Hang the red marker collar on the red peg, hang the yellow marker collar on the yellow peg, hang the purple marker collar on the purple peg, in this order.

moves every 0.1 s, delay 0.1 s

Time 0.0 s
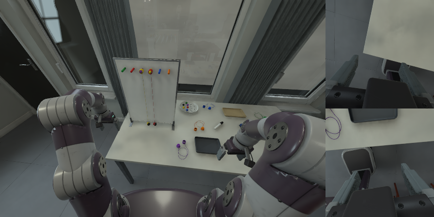C542 R584643314500600499600500501094e555540270 L415643357500600499600500500094e437552301

R500499499 L500499499
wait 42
L505493501503501501500
L511486505506502502494
L518477508509502503500
L523469511511502504491
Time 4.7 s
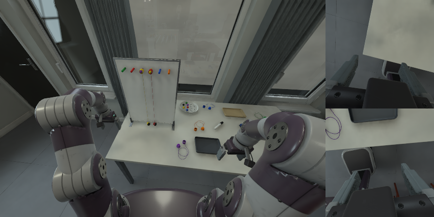C542 R584643314500600499600500501094e555540270 L418640358498600504600502498092e440550299

L528462514514503504500
L532459516516503503494
L533457515517502502500
L533457515517502501493
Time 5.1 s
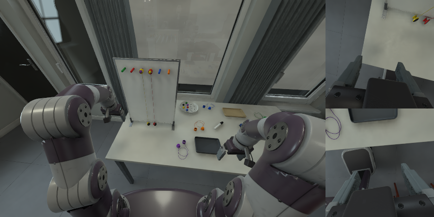C542 R584643314500600499600500501094e555540270 L429625365492597524599509496077e447544288

L534456515517502500500
L534456515517502498492
L534456514517503497500
L535455513518503497491
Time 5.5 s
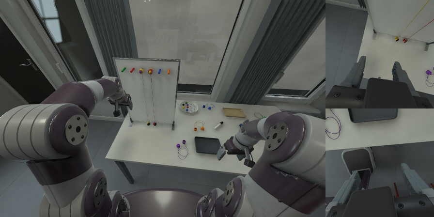C542 R584643314500600499600500501094e555540270 L444606372492587548599512496062e452540277

L535454512518503496500
L535454511518503495493
L535455512517503494500
L534456513516503493500
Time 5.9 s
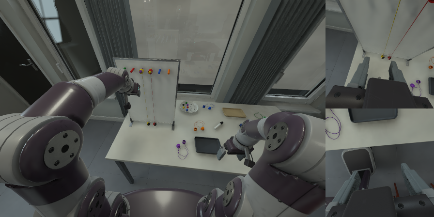C542 R584643314500600499600500501094e555540270 L462583379499569572600508494046e454538268

L531461514512503493500
L526469516506503494500
L517481516
L509490514501501499500
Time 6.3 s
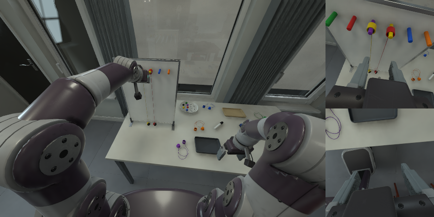C542 R584643314500600499600500501094e555540270 L473569385506558581600501492046e456538271

L503495508
hold
hold
hold
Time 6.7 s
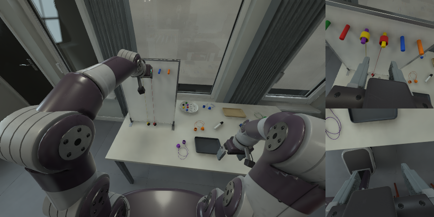C542 R584643314500600499600500501094e555540270 L476567389507558581600500491046e457539274

hold
hold
hold
L498499498
hold
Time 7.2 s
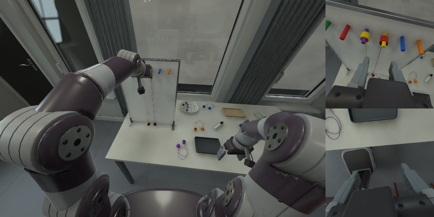C542 R584643314500600499600500501094e555540270 L475567389508558581600500491046e457539274

hold
hold
L501501505
L503504513
L505506521
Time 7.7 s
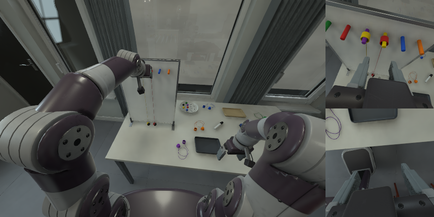C542 R584643314500600499600500501094e555540270 L476567390507558581600500491046e457539275

L507508527
L506506528501500500500
L504503527
L502500523
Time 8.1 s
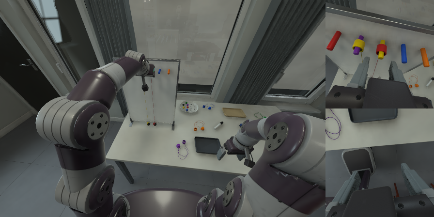C542 R584643314500600499600500501094e555540270 L478570402507558581600500491046e460544289

L502499519
L501499513
L500498506
L500497501
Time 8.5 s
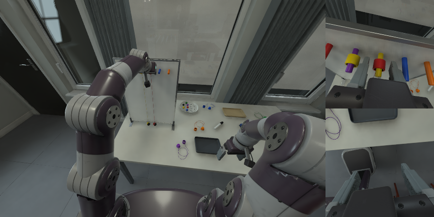C542 R584643313500600499600500501094e555540270 L479571410507558581600500491046e461547296

hold
hold
L499499499500500500460
L499500499500500500460
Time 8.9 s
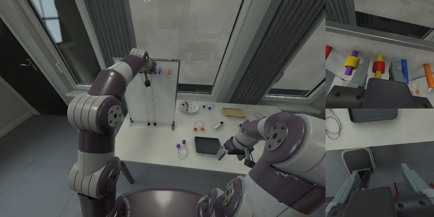C542 R584643314500600499600500501094e555540270 L479570411507557582600500491046e461547296

L499499499500500500465
hold
hold
hold
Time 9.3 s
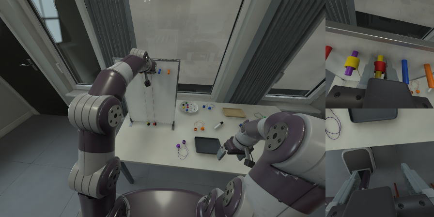C542 R584643314500600499600500501094e555540270 L479570411507558581600500491025e461547296

hold
hold
L500498498
hold
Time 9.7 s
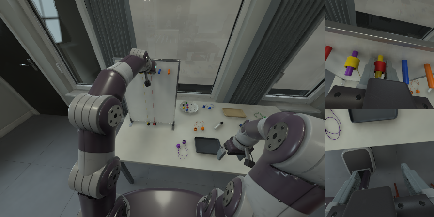C542 R584643314500600499600500501094e555540270 L479570411507558581600500491025e461547296

hold
L499499498
hold
hold
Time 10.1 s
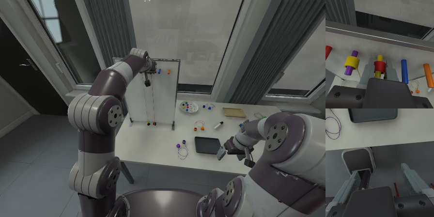C542 R584643314500600499600500501094e555540270 L479570411507557581600500491025e461547296

L499497495
L498495491
L497496483
L497498477
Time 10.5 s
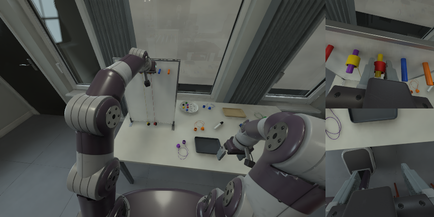C542 R584643313500600499600500501094e555540270 L479569409507557582600500491025e461546294

L496499473
L494500473
L484500480
L473499489
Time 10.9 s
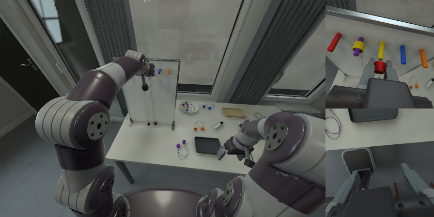C542 R584643314500600499600500501094e555540270 L477569397507557582600500491025e458541281

L465500498
L459500505500500500500
L459500507
L463499506
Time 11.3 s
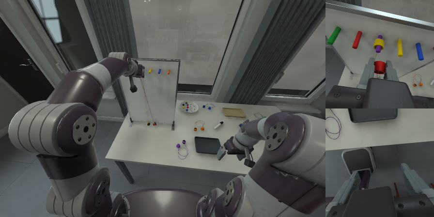C542 R584643314500600499600500501094e555540270 L461569397508557581600500490025e454541281

L471498504
L481499503
L491499501
hold
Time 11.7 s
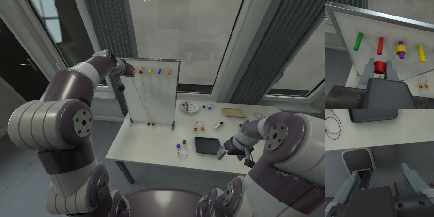C542 R584643314500600499600500501094e555540270 L450569399508557581600500490025e451541283

hold
hold
hold
hold
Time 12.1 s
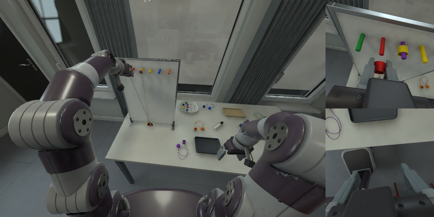C542 R584643314500600499600500501094e555540270 L450569399508557582600500491025e451541283

hold
hold
hold
hold
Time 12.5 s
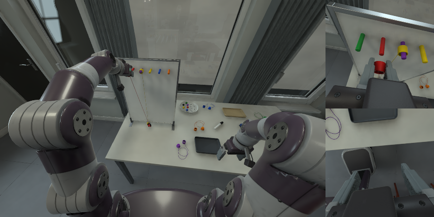C542 R584643314500600499600500501094e555540270 L450569399508557582600500491025e451541283

hold
hold
hold
hold
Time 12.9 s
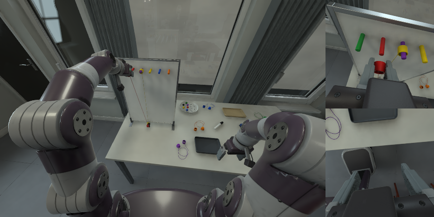C542 R584643314500600499600500501094e555540270 L450569399508557582600500491025e451541283

hold
hold
hold
L500499504
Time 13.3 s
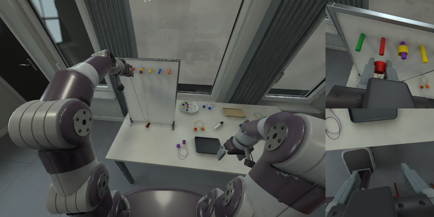C542 R584643314500600499600500501094e555540270 L450569399508557582600500491025e451541283

L502499510
L502500515
L502500516
L502499516
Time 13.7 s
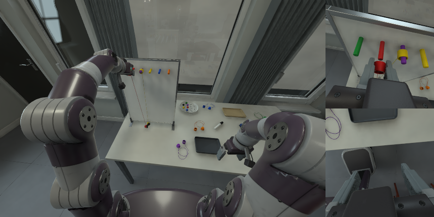C542 R584643314500600499600500501094e555540270 L451569403508558581600500491025e451543288

L502499516
L501499515
L501499513
L501500508
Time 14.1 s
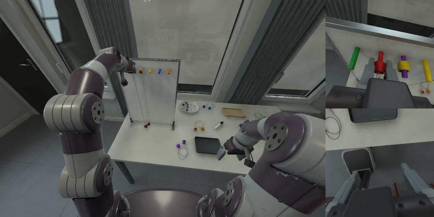C542 R584643314500600499600500501094e555540270 L451569411508558581600500491025e451546295

L500502503
L500501500
hold
hold
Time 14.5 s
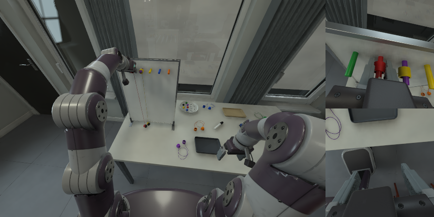C542 R584643313500600499600500501094e555540270 L452570414508557582600500491025e451548298

hold
hold
hold
hold
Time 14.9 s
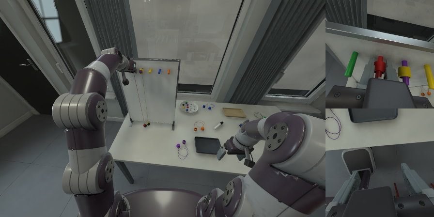C542 R584643314500600499600500501094e555540270 L452570414508557582600500491025e451548298

hold
hold
L500499499500500500521
hold
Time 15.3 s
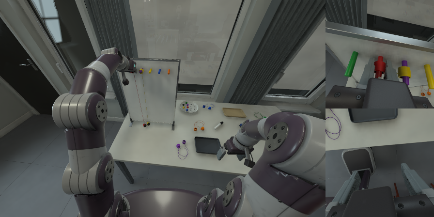C542 R584643314500600499600500501094e555540270 L452570414508557582600500491025e451548298

hold
hold
L499499497
L498499492
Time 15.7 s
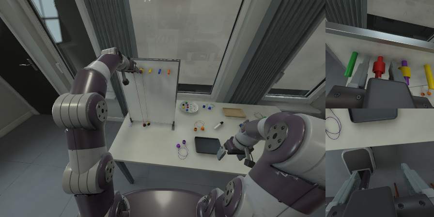C542 R584643314500600499600500501094e555540270 L452570414508557581600500491046e451548298

L498499485
L497499476
L498498470
L505499468
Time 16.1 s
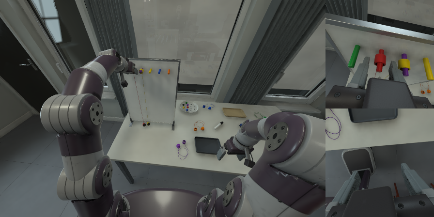C542 R584643313500600499600500501094e555540270 L451570406508557582600500491046e451543288

L514500472
L522500484
L526500496
L522500500
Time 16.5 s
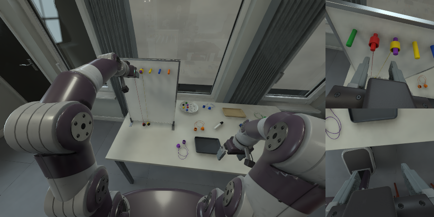C541 R584643314500600499600500501094e555540270 L458570397507557582600500491046e454540281

L515500500
L507499499
hold
hold
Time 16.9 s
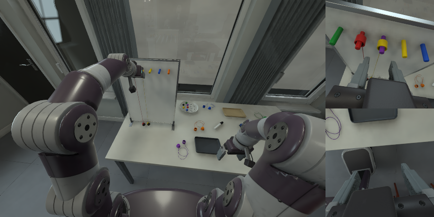C542 R584643314500600499600500501094e555540270 L464570397507557582600500491046e455541281

hold
hold
hold
hold
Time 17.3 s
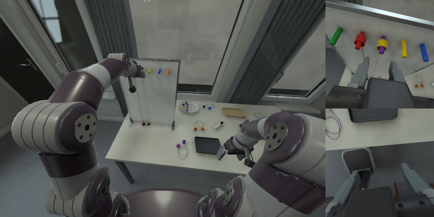C542 R584643314500600499600500501094e555540270 L464570397508557582600500491046e455541281

L500500499
hold
hold
hold
hold
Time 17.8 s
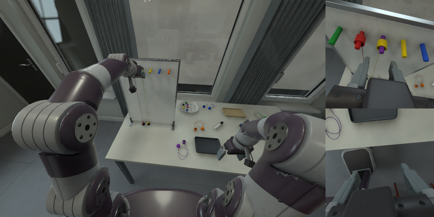C542 R584643314500600499600500501094e555540270 L464571397508557582600500491046e455541281

hold
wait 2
L500498505
L501498512
L501499519
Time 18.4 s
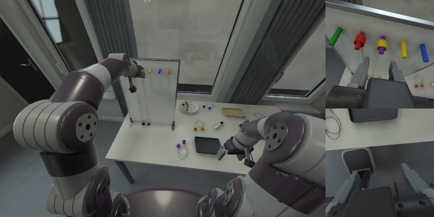C542 R584643314500600499600500501094e555540270 L464570399508557582600500491046e455541283

L502499523
L502498523
L502499519
L501499511
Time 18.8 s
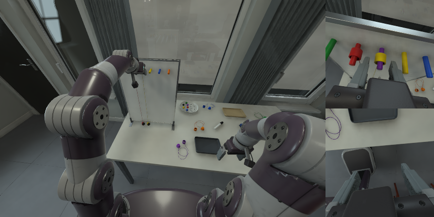C542 R584643314500600499600500501094e555540270 L465570408508558581600500491046e456545292

L500498505
hold
hold
hold
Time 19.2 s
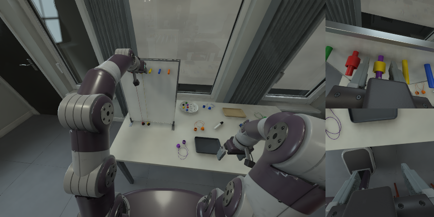C542 R584643313500600499600500501094e555540270 L465570412508558581600500491046e456547296

L500499499501500499460
L500499499501500499460
L499499498500500500460
L499499498
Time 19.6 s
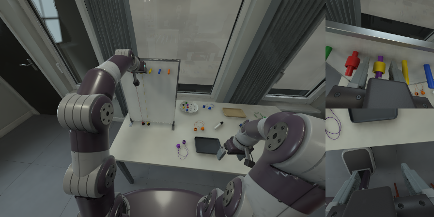C542 R584643314500600499600500501094e555540270 L465570412508557582600499491046e456547296

hold
hold
L500499499500500500475
hold
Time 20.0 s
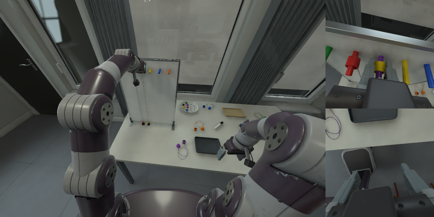C542 R584643314500600499600500501094e555540270 L465570412508557582600500491025e456547296

hold
hold
hold
hold
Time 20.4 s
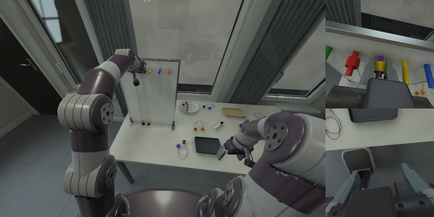C542 R584643314500600499600500501094e555540270 L465570412508557582600500491025e456547296

hold
L499497496
L499495492
L498496485
L497498479
L496499475
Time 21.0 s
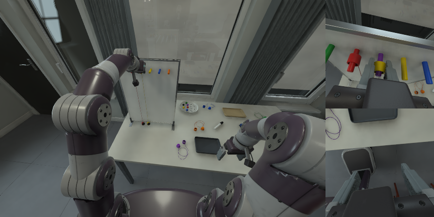C542 R584643313500600499600500501094e555540270 L465569409508557582600500491025e456545293

L497500474
L504499476
L512499480
L522500488
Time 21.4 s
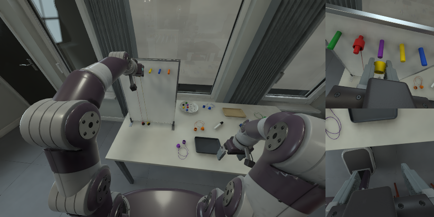C542 R584643314500600499600500501094e555540270 L466569398508557582600500491025e456540280

L528500496
L524499500
L516499500
L507499499
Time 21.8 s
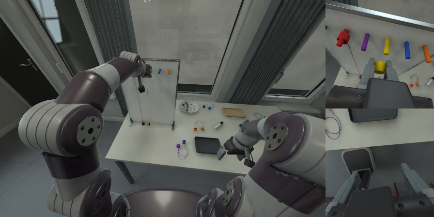C542 R584643314500600499600500501094e555540270 L476569396507557582600500491025e458541281

hold
hold
hold
hold
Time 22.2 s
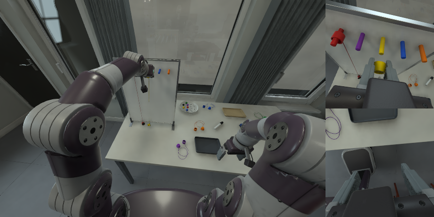C542 R584643314500600499600500501094e555540270 L478569396508557582600500491025e458541281

hold
hold
hold
hold
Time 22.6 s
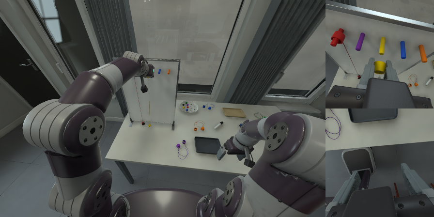C542 R584643314500600499600500501094e555540270 L477569396508557582600500491025e458541281

hold
hold
hold
hold
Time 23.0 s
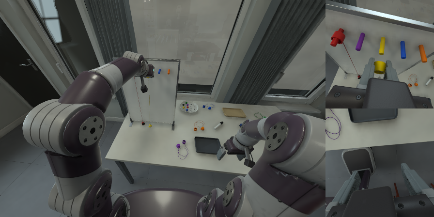C542 R584643314500600499600500501094e555540270 L477569396508557582600500491025e458541281

hold
hold
L501499505
L502499511
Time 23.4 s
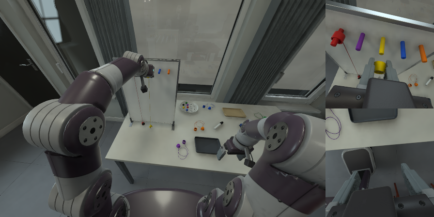C542 R584643314500600499600500501094e555540270 L477569396508557582600500491025e458541281

L502500515
L501499516
L501499516
L501498516
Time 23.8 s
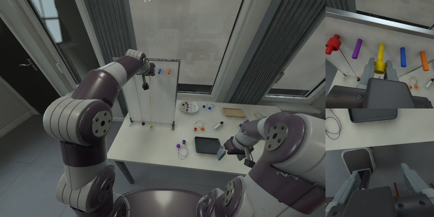C542 R584643314500600499600500501094e555540270 L478569403508558581600500491025e460543288

L502499515
L502499514
L501501509
L499502504
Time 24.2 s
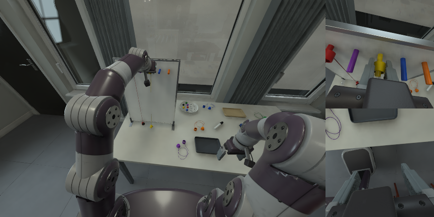C542 R584643314500600499600500501094e555540270 L479569410508558581600500491025e461547296

hold
hold
hold
hold
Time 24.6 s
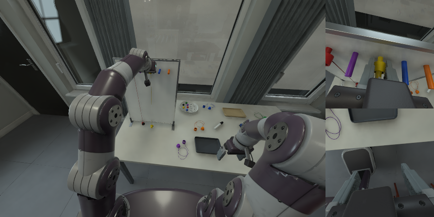C542 R584643314500600499600500501094e555540270 L479570411508557582600500491025e461547297

hold
hold
L500499498
hold
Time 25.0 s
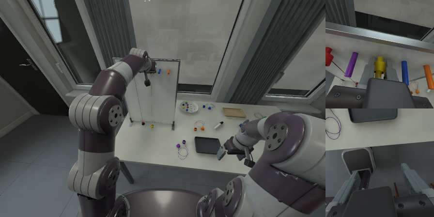C542 R584643314500600499600500501094e555540270 L479570411508557582600500491025e461547297

L499499499500500500521
L499499499
hold
hold
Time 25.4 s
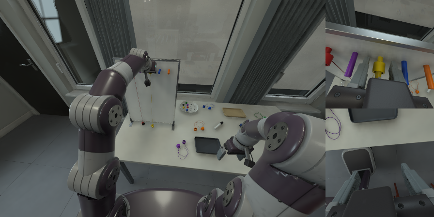C542 R584643314500600499600500501094e555540270 L479570411508557582600500491046e461547297

hold
L499499492
L498499485
L497499476
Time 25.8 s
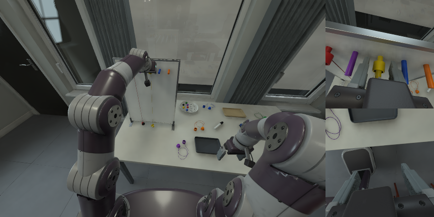C542 R584643313500600499600500501094e555540270 L479570409508557582600500491046e461546293

L496499469
L496499471
L497499479
L498500489
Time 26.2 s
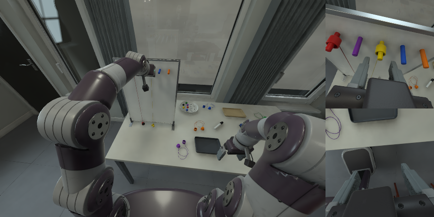C542 R584643314500600499600500501094e555540270 L478570399508557582600500491046e459542284

hold
L499499499
hold
hold
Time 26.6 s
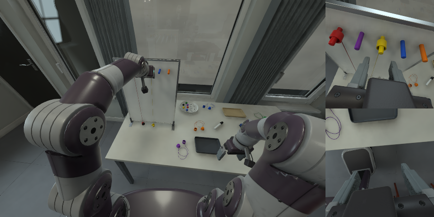C542 R584643314500600499600500501094e555540270 L478570396508557582600500491046e458541281

hold
hold
hold
hold
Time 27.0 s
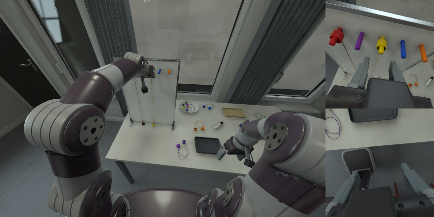C542 R584643314500600499600500501094e555540270 L478570396508557582600500491046e458541282

hold
hold
hold
hold
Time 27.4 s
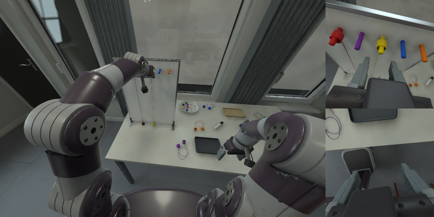C542 R584643314500600499600500501094e555540270 L478570396508557582600500491046e458541282

hold
hold
hold
R495502505 L492499498
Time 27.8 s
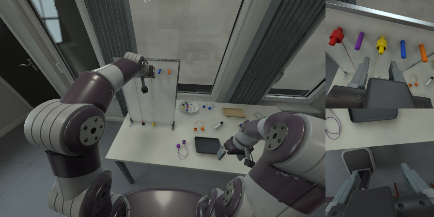C542 R584643314500600499600500501094e555540270 L478570396508557582600500491046e458541282

R490505511501498500495 L482499497
R483508519501497500500 L471500496
R477511526501497500496 L461500495
R473514532501496500500 L453499496
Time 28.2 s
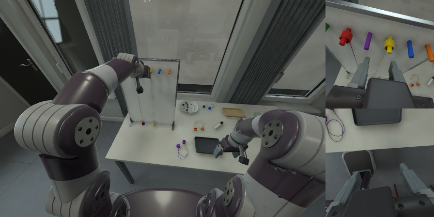C542 R578646320500600499600500504084e555541276 L469570395508557582600500490046e455540279

R470516536501495500494 L448500497
R468517538501495501500 L447499497
R468518538501495501493 L447499498
R469518537501495501500 L447499500
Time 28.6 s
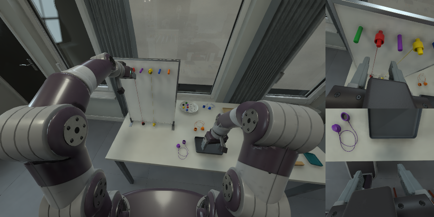C542 R567652334501600499600499510079e555545287 L449570394509557582600499490046e451540277

R469517537501495501491 L448500501
R469517537501495501500 L453499501
R469519538501495501484 L459499501
R470521537501495501500 L471499501
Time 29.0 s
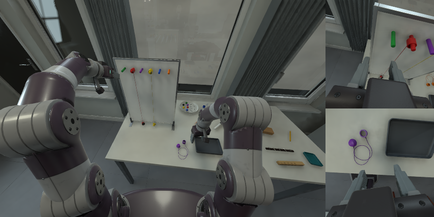C542 R552662352500600499598500518049e549555307 L425570394509557581600499490046e444542283

R471523535502495501500 L482499501
R477525528502496500500 L492499500
R484525519501496500500 L498499499
R491521511501497501500
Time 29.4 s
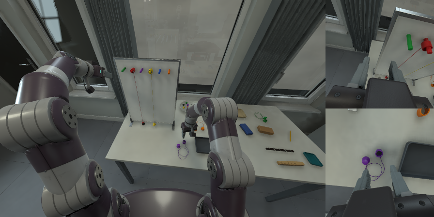C542 R540673366501600499597499525047e543567318 L418570394508557581600499490046e442543284

R497516505
R500508501
hold
R500499499501499500500
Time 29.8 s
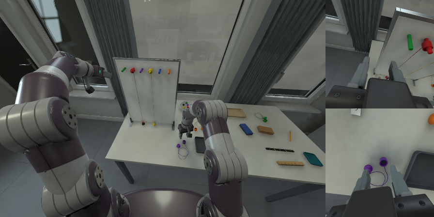C542 R538679368500600500596500527047e543570321 L417570394508557582600499491046e442543284

hold
hold
hold
R501499499
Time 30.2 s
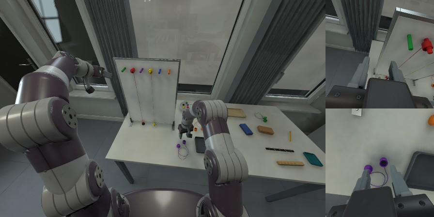C542 R538679368500600500596500528047e543570321 L418570394508557582600499491046e442543284

L502499499
hold
R501499499
hold
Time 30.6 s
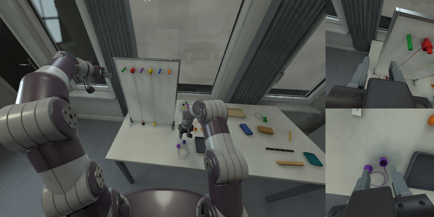C542 R539679368500600500596500528047e543570321 L418570394508557582600499491046e442543284

hold
hold
hold
hold
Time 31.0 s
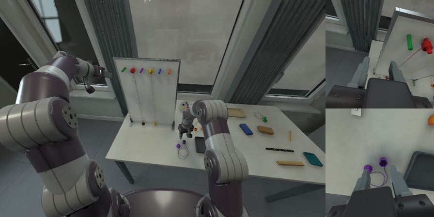C542 R539679368500600500596500528047e543570321 L418570394508557582600499491046e442543284

hold
hold
hold
hold
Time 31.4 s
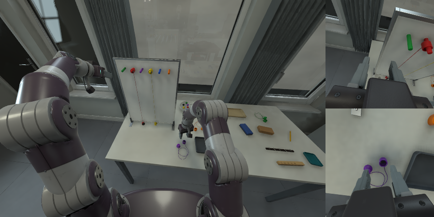C542 R539679368500600500596500528047e543570321 L418570394508557582600499491046e442543284

hold
hold
hold
hold
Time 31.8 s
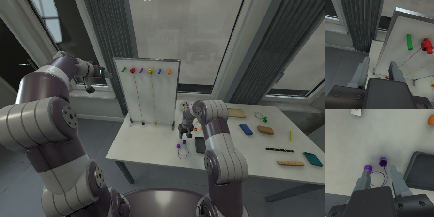C542 R539679368500600500596500528047e543570321 L418570394508557582600499491046e442543284

hold
hold
hold
hold
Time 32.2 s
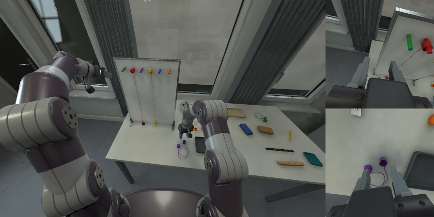C542 R539679368500600500596500528047e543570321 L418570394508557582600499491046e442543284

hold
hold
hold
hold
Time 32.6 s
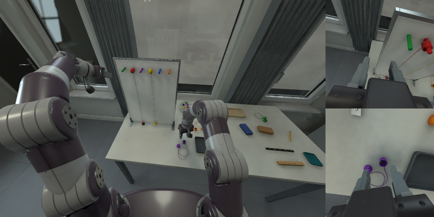C542 R539679368500600500596500528047e543570321 L418570394508557582600499491046e442543284

hold
hold
hold
hold
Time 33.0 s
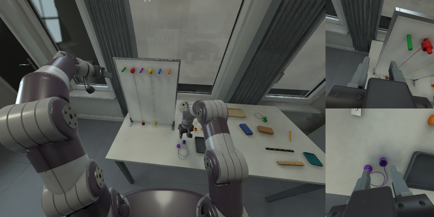C542 R539679368500600500596500528047e543570321 L418570394508557582600499491046e442543284

R502504498
R504511498500501500500
R506518498
R507523498500501500500
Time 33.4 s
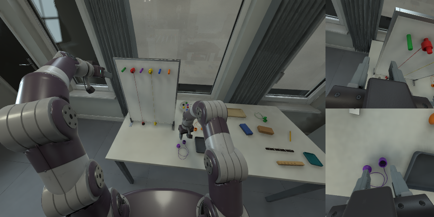C542 R539681368500600500596500527047e543571322 L418570394508557582600499491046e442543284

R505523498
R503522498
R501519499
R500516499
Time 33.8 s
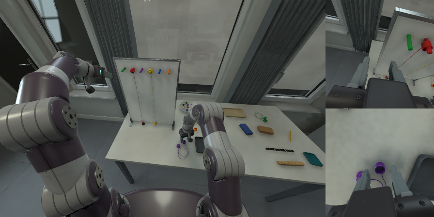C542 R541691367500600500597500526047e544578326 L418570394508557582600499491046e442543284

R500511499
R501505500
hold
R500500499
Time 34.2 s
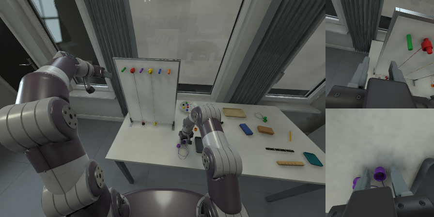C542 R542697367500600500596500526047e544582328 L418570394508557582600499491046e442543284

R500499499500501500460
R500499499500501500460
R500499499500500500474
hold
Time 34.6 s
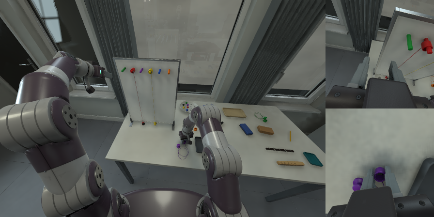C542 R541697367500600500597500525025e544582328 L418570394508557582600499491046e442543284

hold
hold
hold
hold
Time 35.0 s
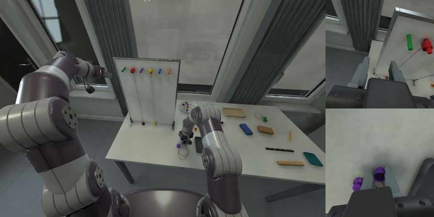C542 R541697367500600500597500526025e544582328 L418570394508557582600499491046e442543284

hold
hold
R500492499501500501500e501498493 Le500500500
R500483499
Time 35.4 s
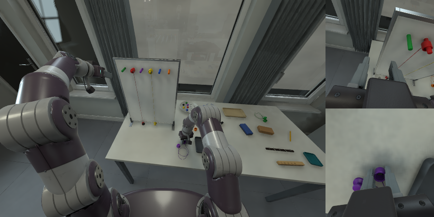C542 R541697367500600500597500526025e544581326 L418570394508557582600499491046e442543284

R499471499502500500500
R497463501505499500500 L501498498
R494458502510499501500
R491455503515499502500
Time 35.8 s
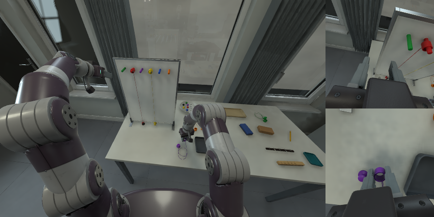C542 R541686367499600505597499526025e544573321 L418570394508557581600499491046e442543284

R489454503517499502500
R488454503517499502500
R486454503517498502500 L500499499
R484454503517497503500
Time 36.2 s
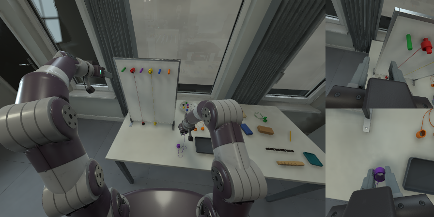C542 R536665369496596529596495527025e543558306 L418570394508557581600499491046e442543284

R482454503517497503500
R482454503517497503500
R481453503517497504500
R481453502517497505500e502492465 Le500499500
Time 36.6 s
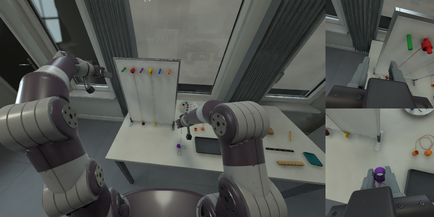C542 R527643371490582556595492530025e543547287 L418570394508557581600499491046e442543284

R482453502517497505500e504502461 Le500499499
R484454502516497505500e505507463 Le500499500
R490466501512498503500e503499479 Le500500501
R493480500507498502500e500490494 Le500501500
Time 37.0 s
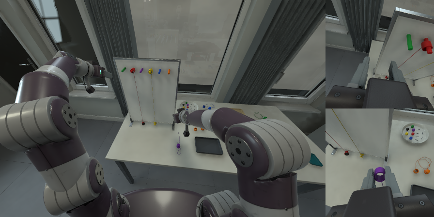C542 R520623373482565574595491531025e545547273 L418570395508557582600499491046e442542285

R493487500505498502500e500492497
R494487500505498503500e501496495
R496486499505499503500e501497495
R496486499505499502500e501497495
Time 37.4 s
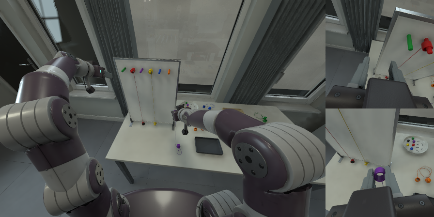C542 R518618373479559578594491532025e545545271 L418570395508557581600499491046e442542284

R496486500505499501500e500496497 Le500500500
R494477500508499503500e501494494 Le500502500
R490463501512500505500e502491488 Le500503500
R488454500515501506500e502491487
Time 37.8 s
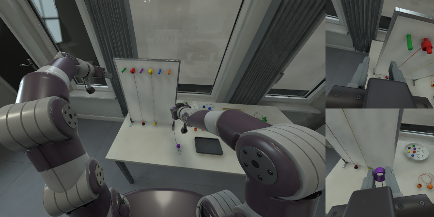C542 R516610373476551583594491533025e545543269 L418571395508557581600499491046e442542284

R488452500517503506500e501491489 Le500498500
R490452500517505505500e501491492 Le500500500
R491454501517506505500
R490454501517506505500
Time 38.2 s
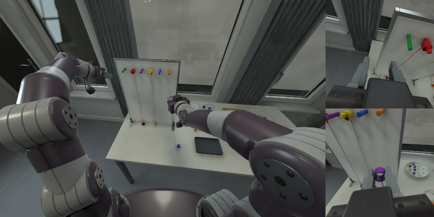C542 R510590374477528593596492526025e546539264 L418571395508557582600499491046e442543285

R490454500517507505500
R487454501514507504500
R484454502509508503500
R478457505505508502500
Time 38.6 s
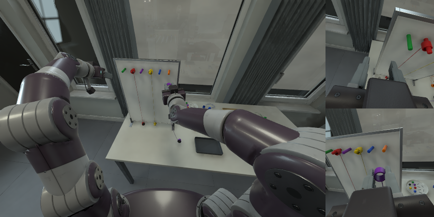C542 R505570375486504599599494515025e546539263 L418571395508557582600499491046e442543285

R470461507502506502500
R464473510501505502500
R460487513501505502500
R461500516501504501500
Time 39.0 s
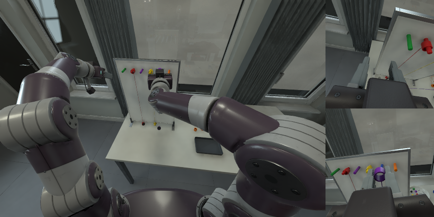C542 R493555378497500600600497503025e539539269 L418571395508557582600499491046e442543285

R465508516501503501500
R471511515501503502500
R477513514501503502500
R481514513501503501500
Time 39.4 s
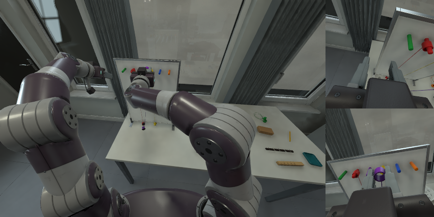C542 R477557385504500600600499496025e525544280 L418571394508557582600499491046e442543284

R484514511
R486513510500501500500
R488512509500502500500
R491511507
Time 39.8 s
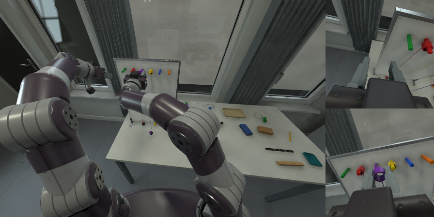C542 R469563391507500600600500493025e516550288 L418571394508557582600499491046e442543284

R492509506
R495506503
hold
hold
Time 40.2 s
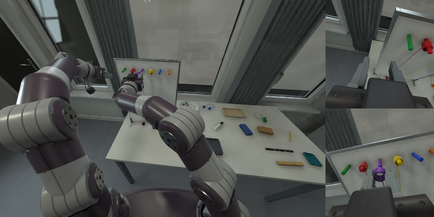C542 R465568394509500600600500491025e511554291 L418571394508557582600499491046e442543284

R502499499500501501500
hold
hold
hold
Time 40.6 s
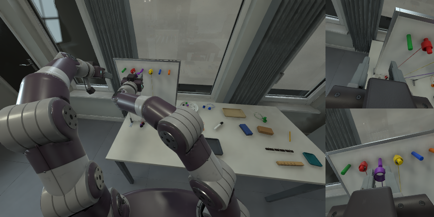C542 R465568394509500600600501491025e511555291 L418571394508557582600499491046e442543284

hold
hold
hold
hold
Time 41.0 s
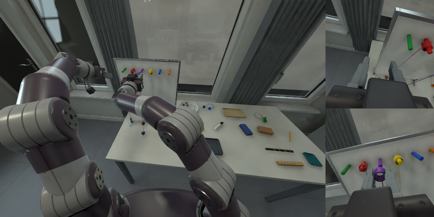C542 R465568394509500600600501491025e511555291 L418571394508557582600499491046e442543284

hold
hold
hold
hold
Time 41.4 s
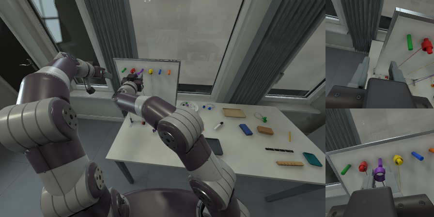C542 R465568394510500600600501490025e511555291 L418571394508557582600499491046e442543284

hold
hold
hold
hold
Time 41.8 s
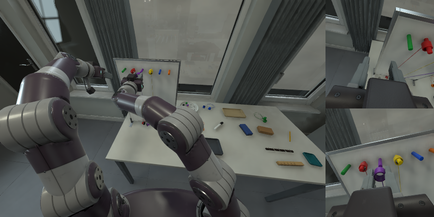C542 R465568394509500600600501491025e511555291 L418571394508557582600499491046e442543284

hold
hold
hold
hold
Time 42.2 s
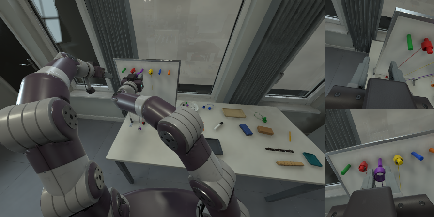C542 R465568394509500600600501491025e511555291 L418571394508557582600499491046e442543284

R502499504
R503500510
R503501513
R503501513
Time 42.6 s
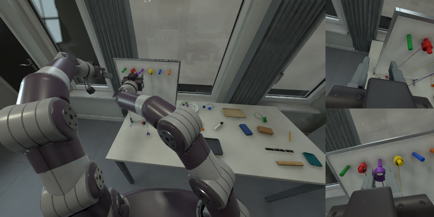C542 R465568397510500600600501490025e510556293 L418571394508557582600499491046e442543284

R504499514500501500500
R503499515
R503499515
R503499514
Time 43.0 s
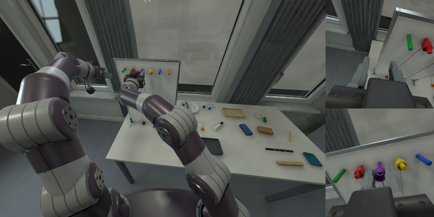C542 R466569405511501599599501489025e509560299 L418571394508557582600499491046e442543284

R503499513501499500500
R503499512
R502500508
R501502502
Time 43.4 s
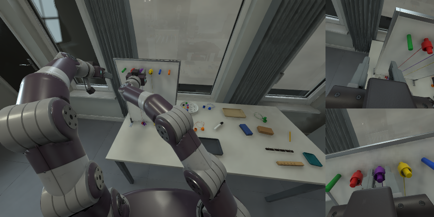C542 R467569411510500599599501490025e508564302 L418571394508557582600499491046e442543284

R501501499
hold
hold
hold
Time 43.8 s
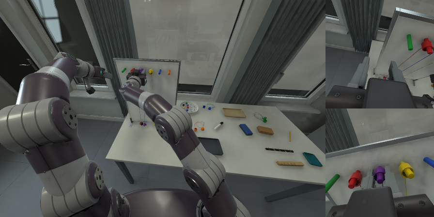C542 R467570411510500599599501490025e508564302 L418571394508557582600499491046e442543284

hold
hold
R502498498
hold
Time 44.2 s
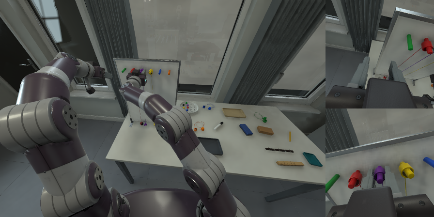C542 R467570411510500599599501490025e508564302 L418571394508557582600499491046e442543284

hold
hold
hold
hold
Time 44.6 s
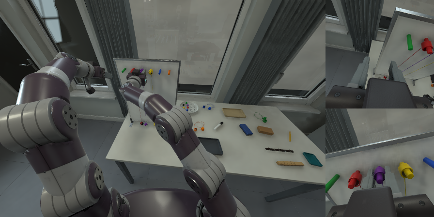C542 R467570411510500599599501490025e508564302 L418571394508557582600499491046e442543284

hold
hold
R502499498500500500521
hold
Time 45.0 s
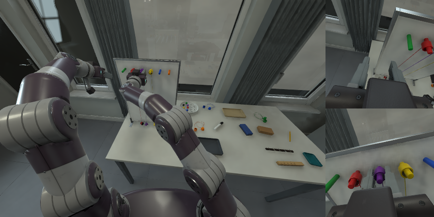C542 R467570411510500599599501490025e508563302 L418571394508557582600499491046e442543284

R501499499
hold
R501499498
R501499492
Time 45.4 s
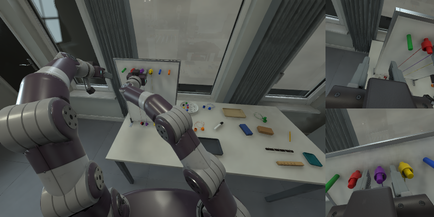C542 R467570411510500599599501490046e508564302 L418571394508557582600499491046e442543284

R500499485
R498499474
R497498464
R497499460
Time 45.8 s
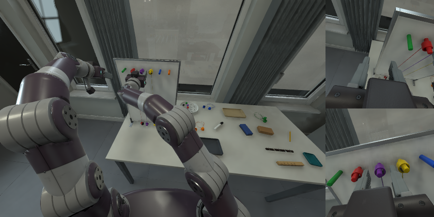C542 R466570405510500600600501490046e509560298 L418571394508557581600499491046e442543284

R498499461
R498500469
R499499479
R500499489
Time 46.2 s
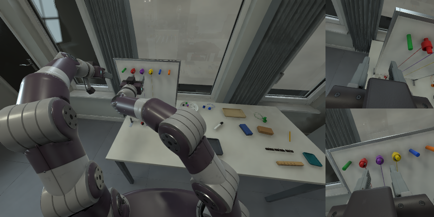C542 R465570389509499600600501491046e511553289 L418571394508557581600499491046e442543285

hold
hold
hold
hold
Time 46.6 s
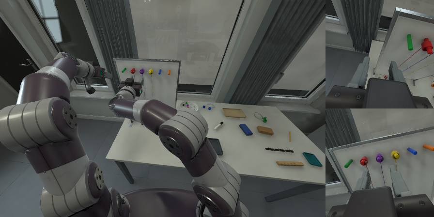C542 R464570386510500600600501490046e512552287 L418571394508557581600499491046e442543284

hold
hold
hold
hold
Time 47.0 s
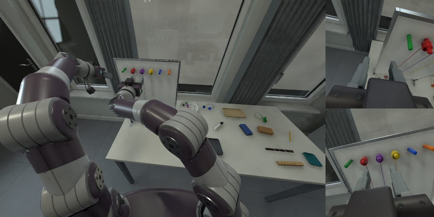C542 R464570386510500599599501490046e512552287 L418571394508557582600499491046e442543284

hold
hold
hold
hold
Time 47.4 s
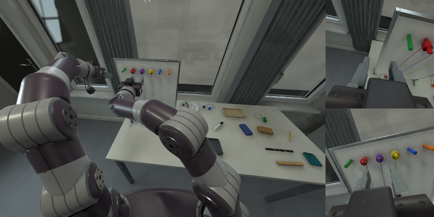C542 R464570386510500599599501490046e512553287 L418571394508557582600499491046e442543284

hold
hold
hold
hold
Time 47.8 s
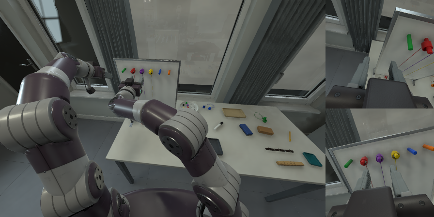C542 R464570386510500599599501490046e512553287 L418571394508557582600499491046e442543284

hold
hold
hold
hold
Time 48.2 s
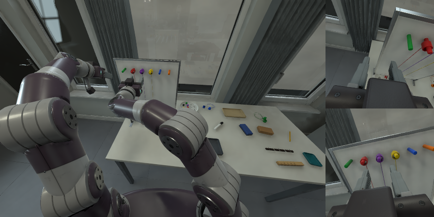C542 R464570386510500599599501490046e512553287 L418571394508557582600499491046e442543284

done
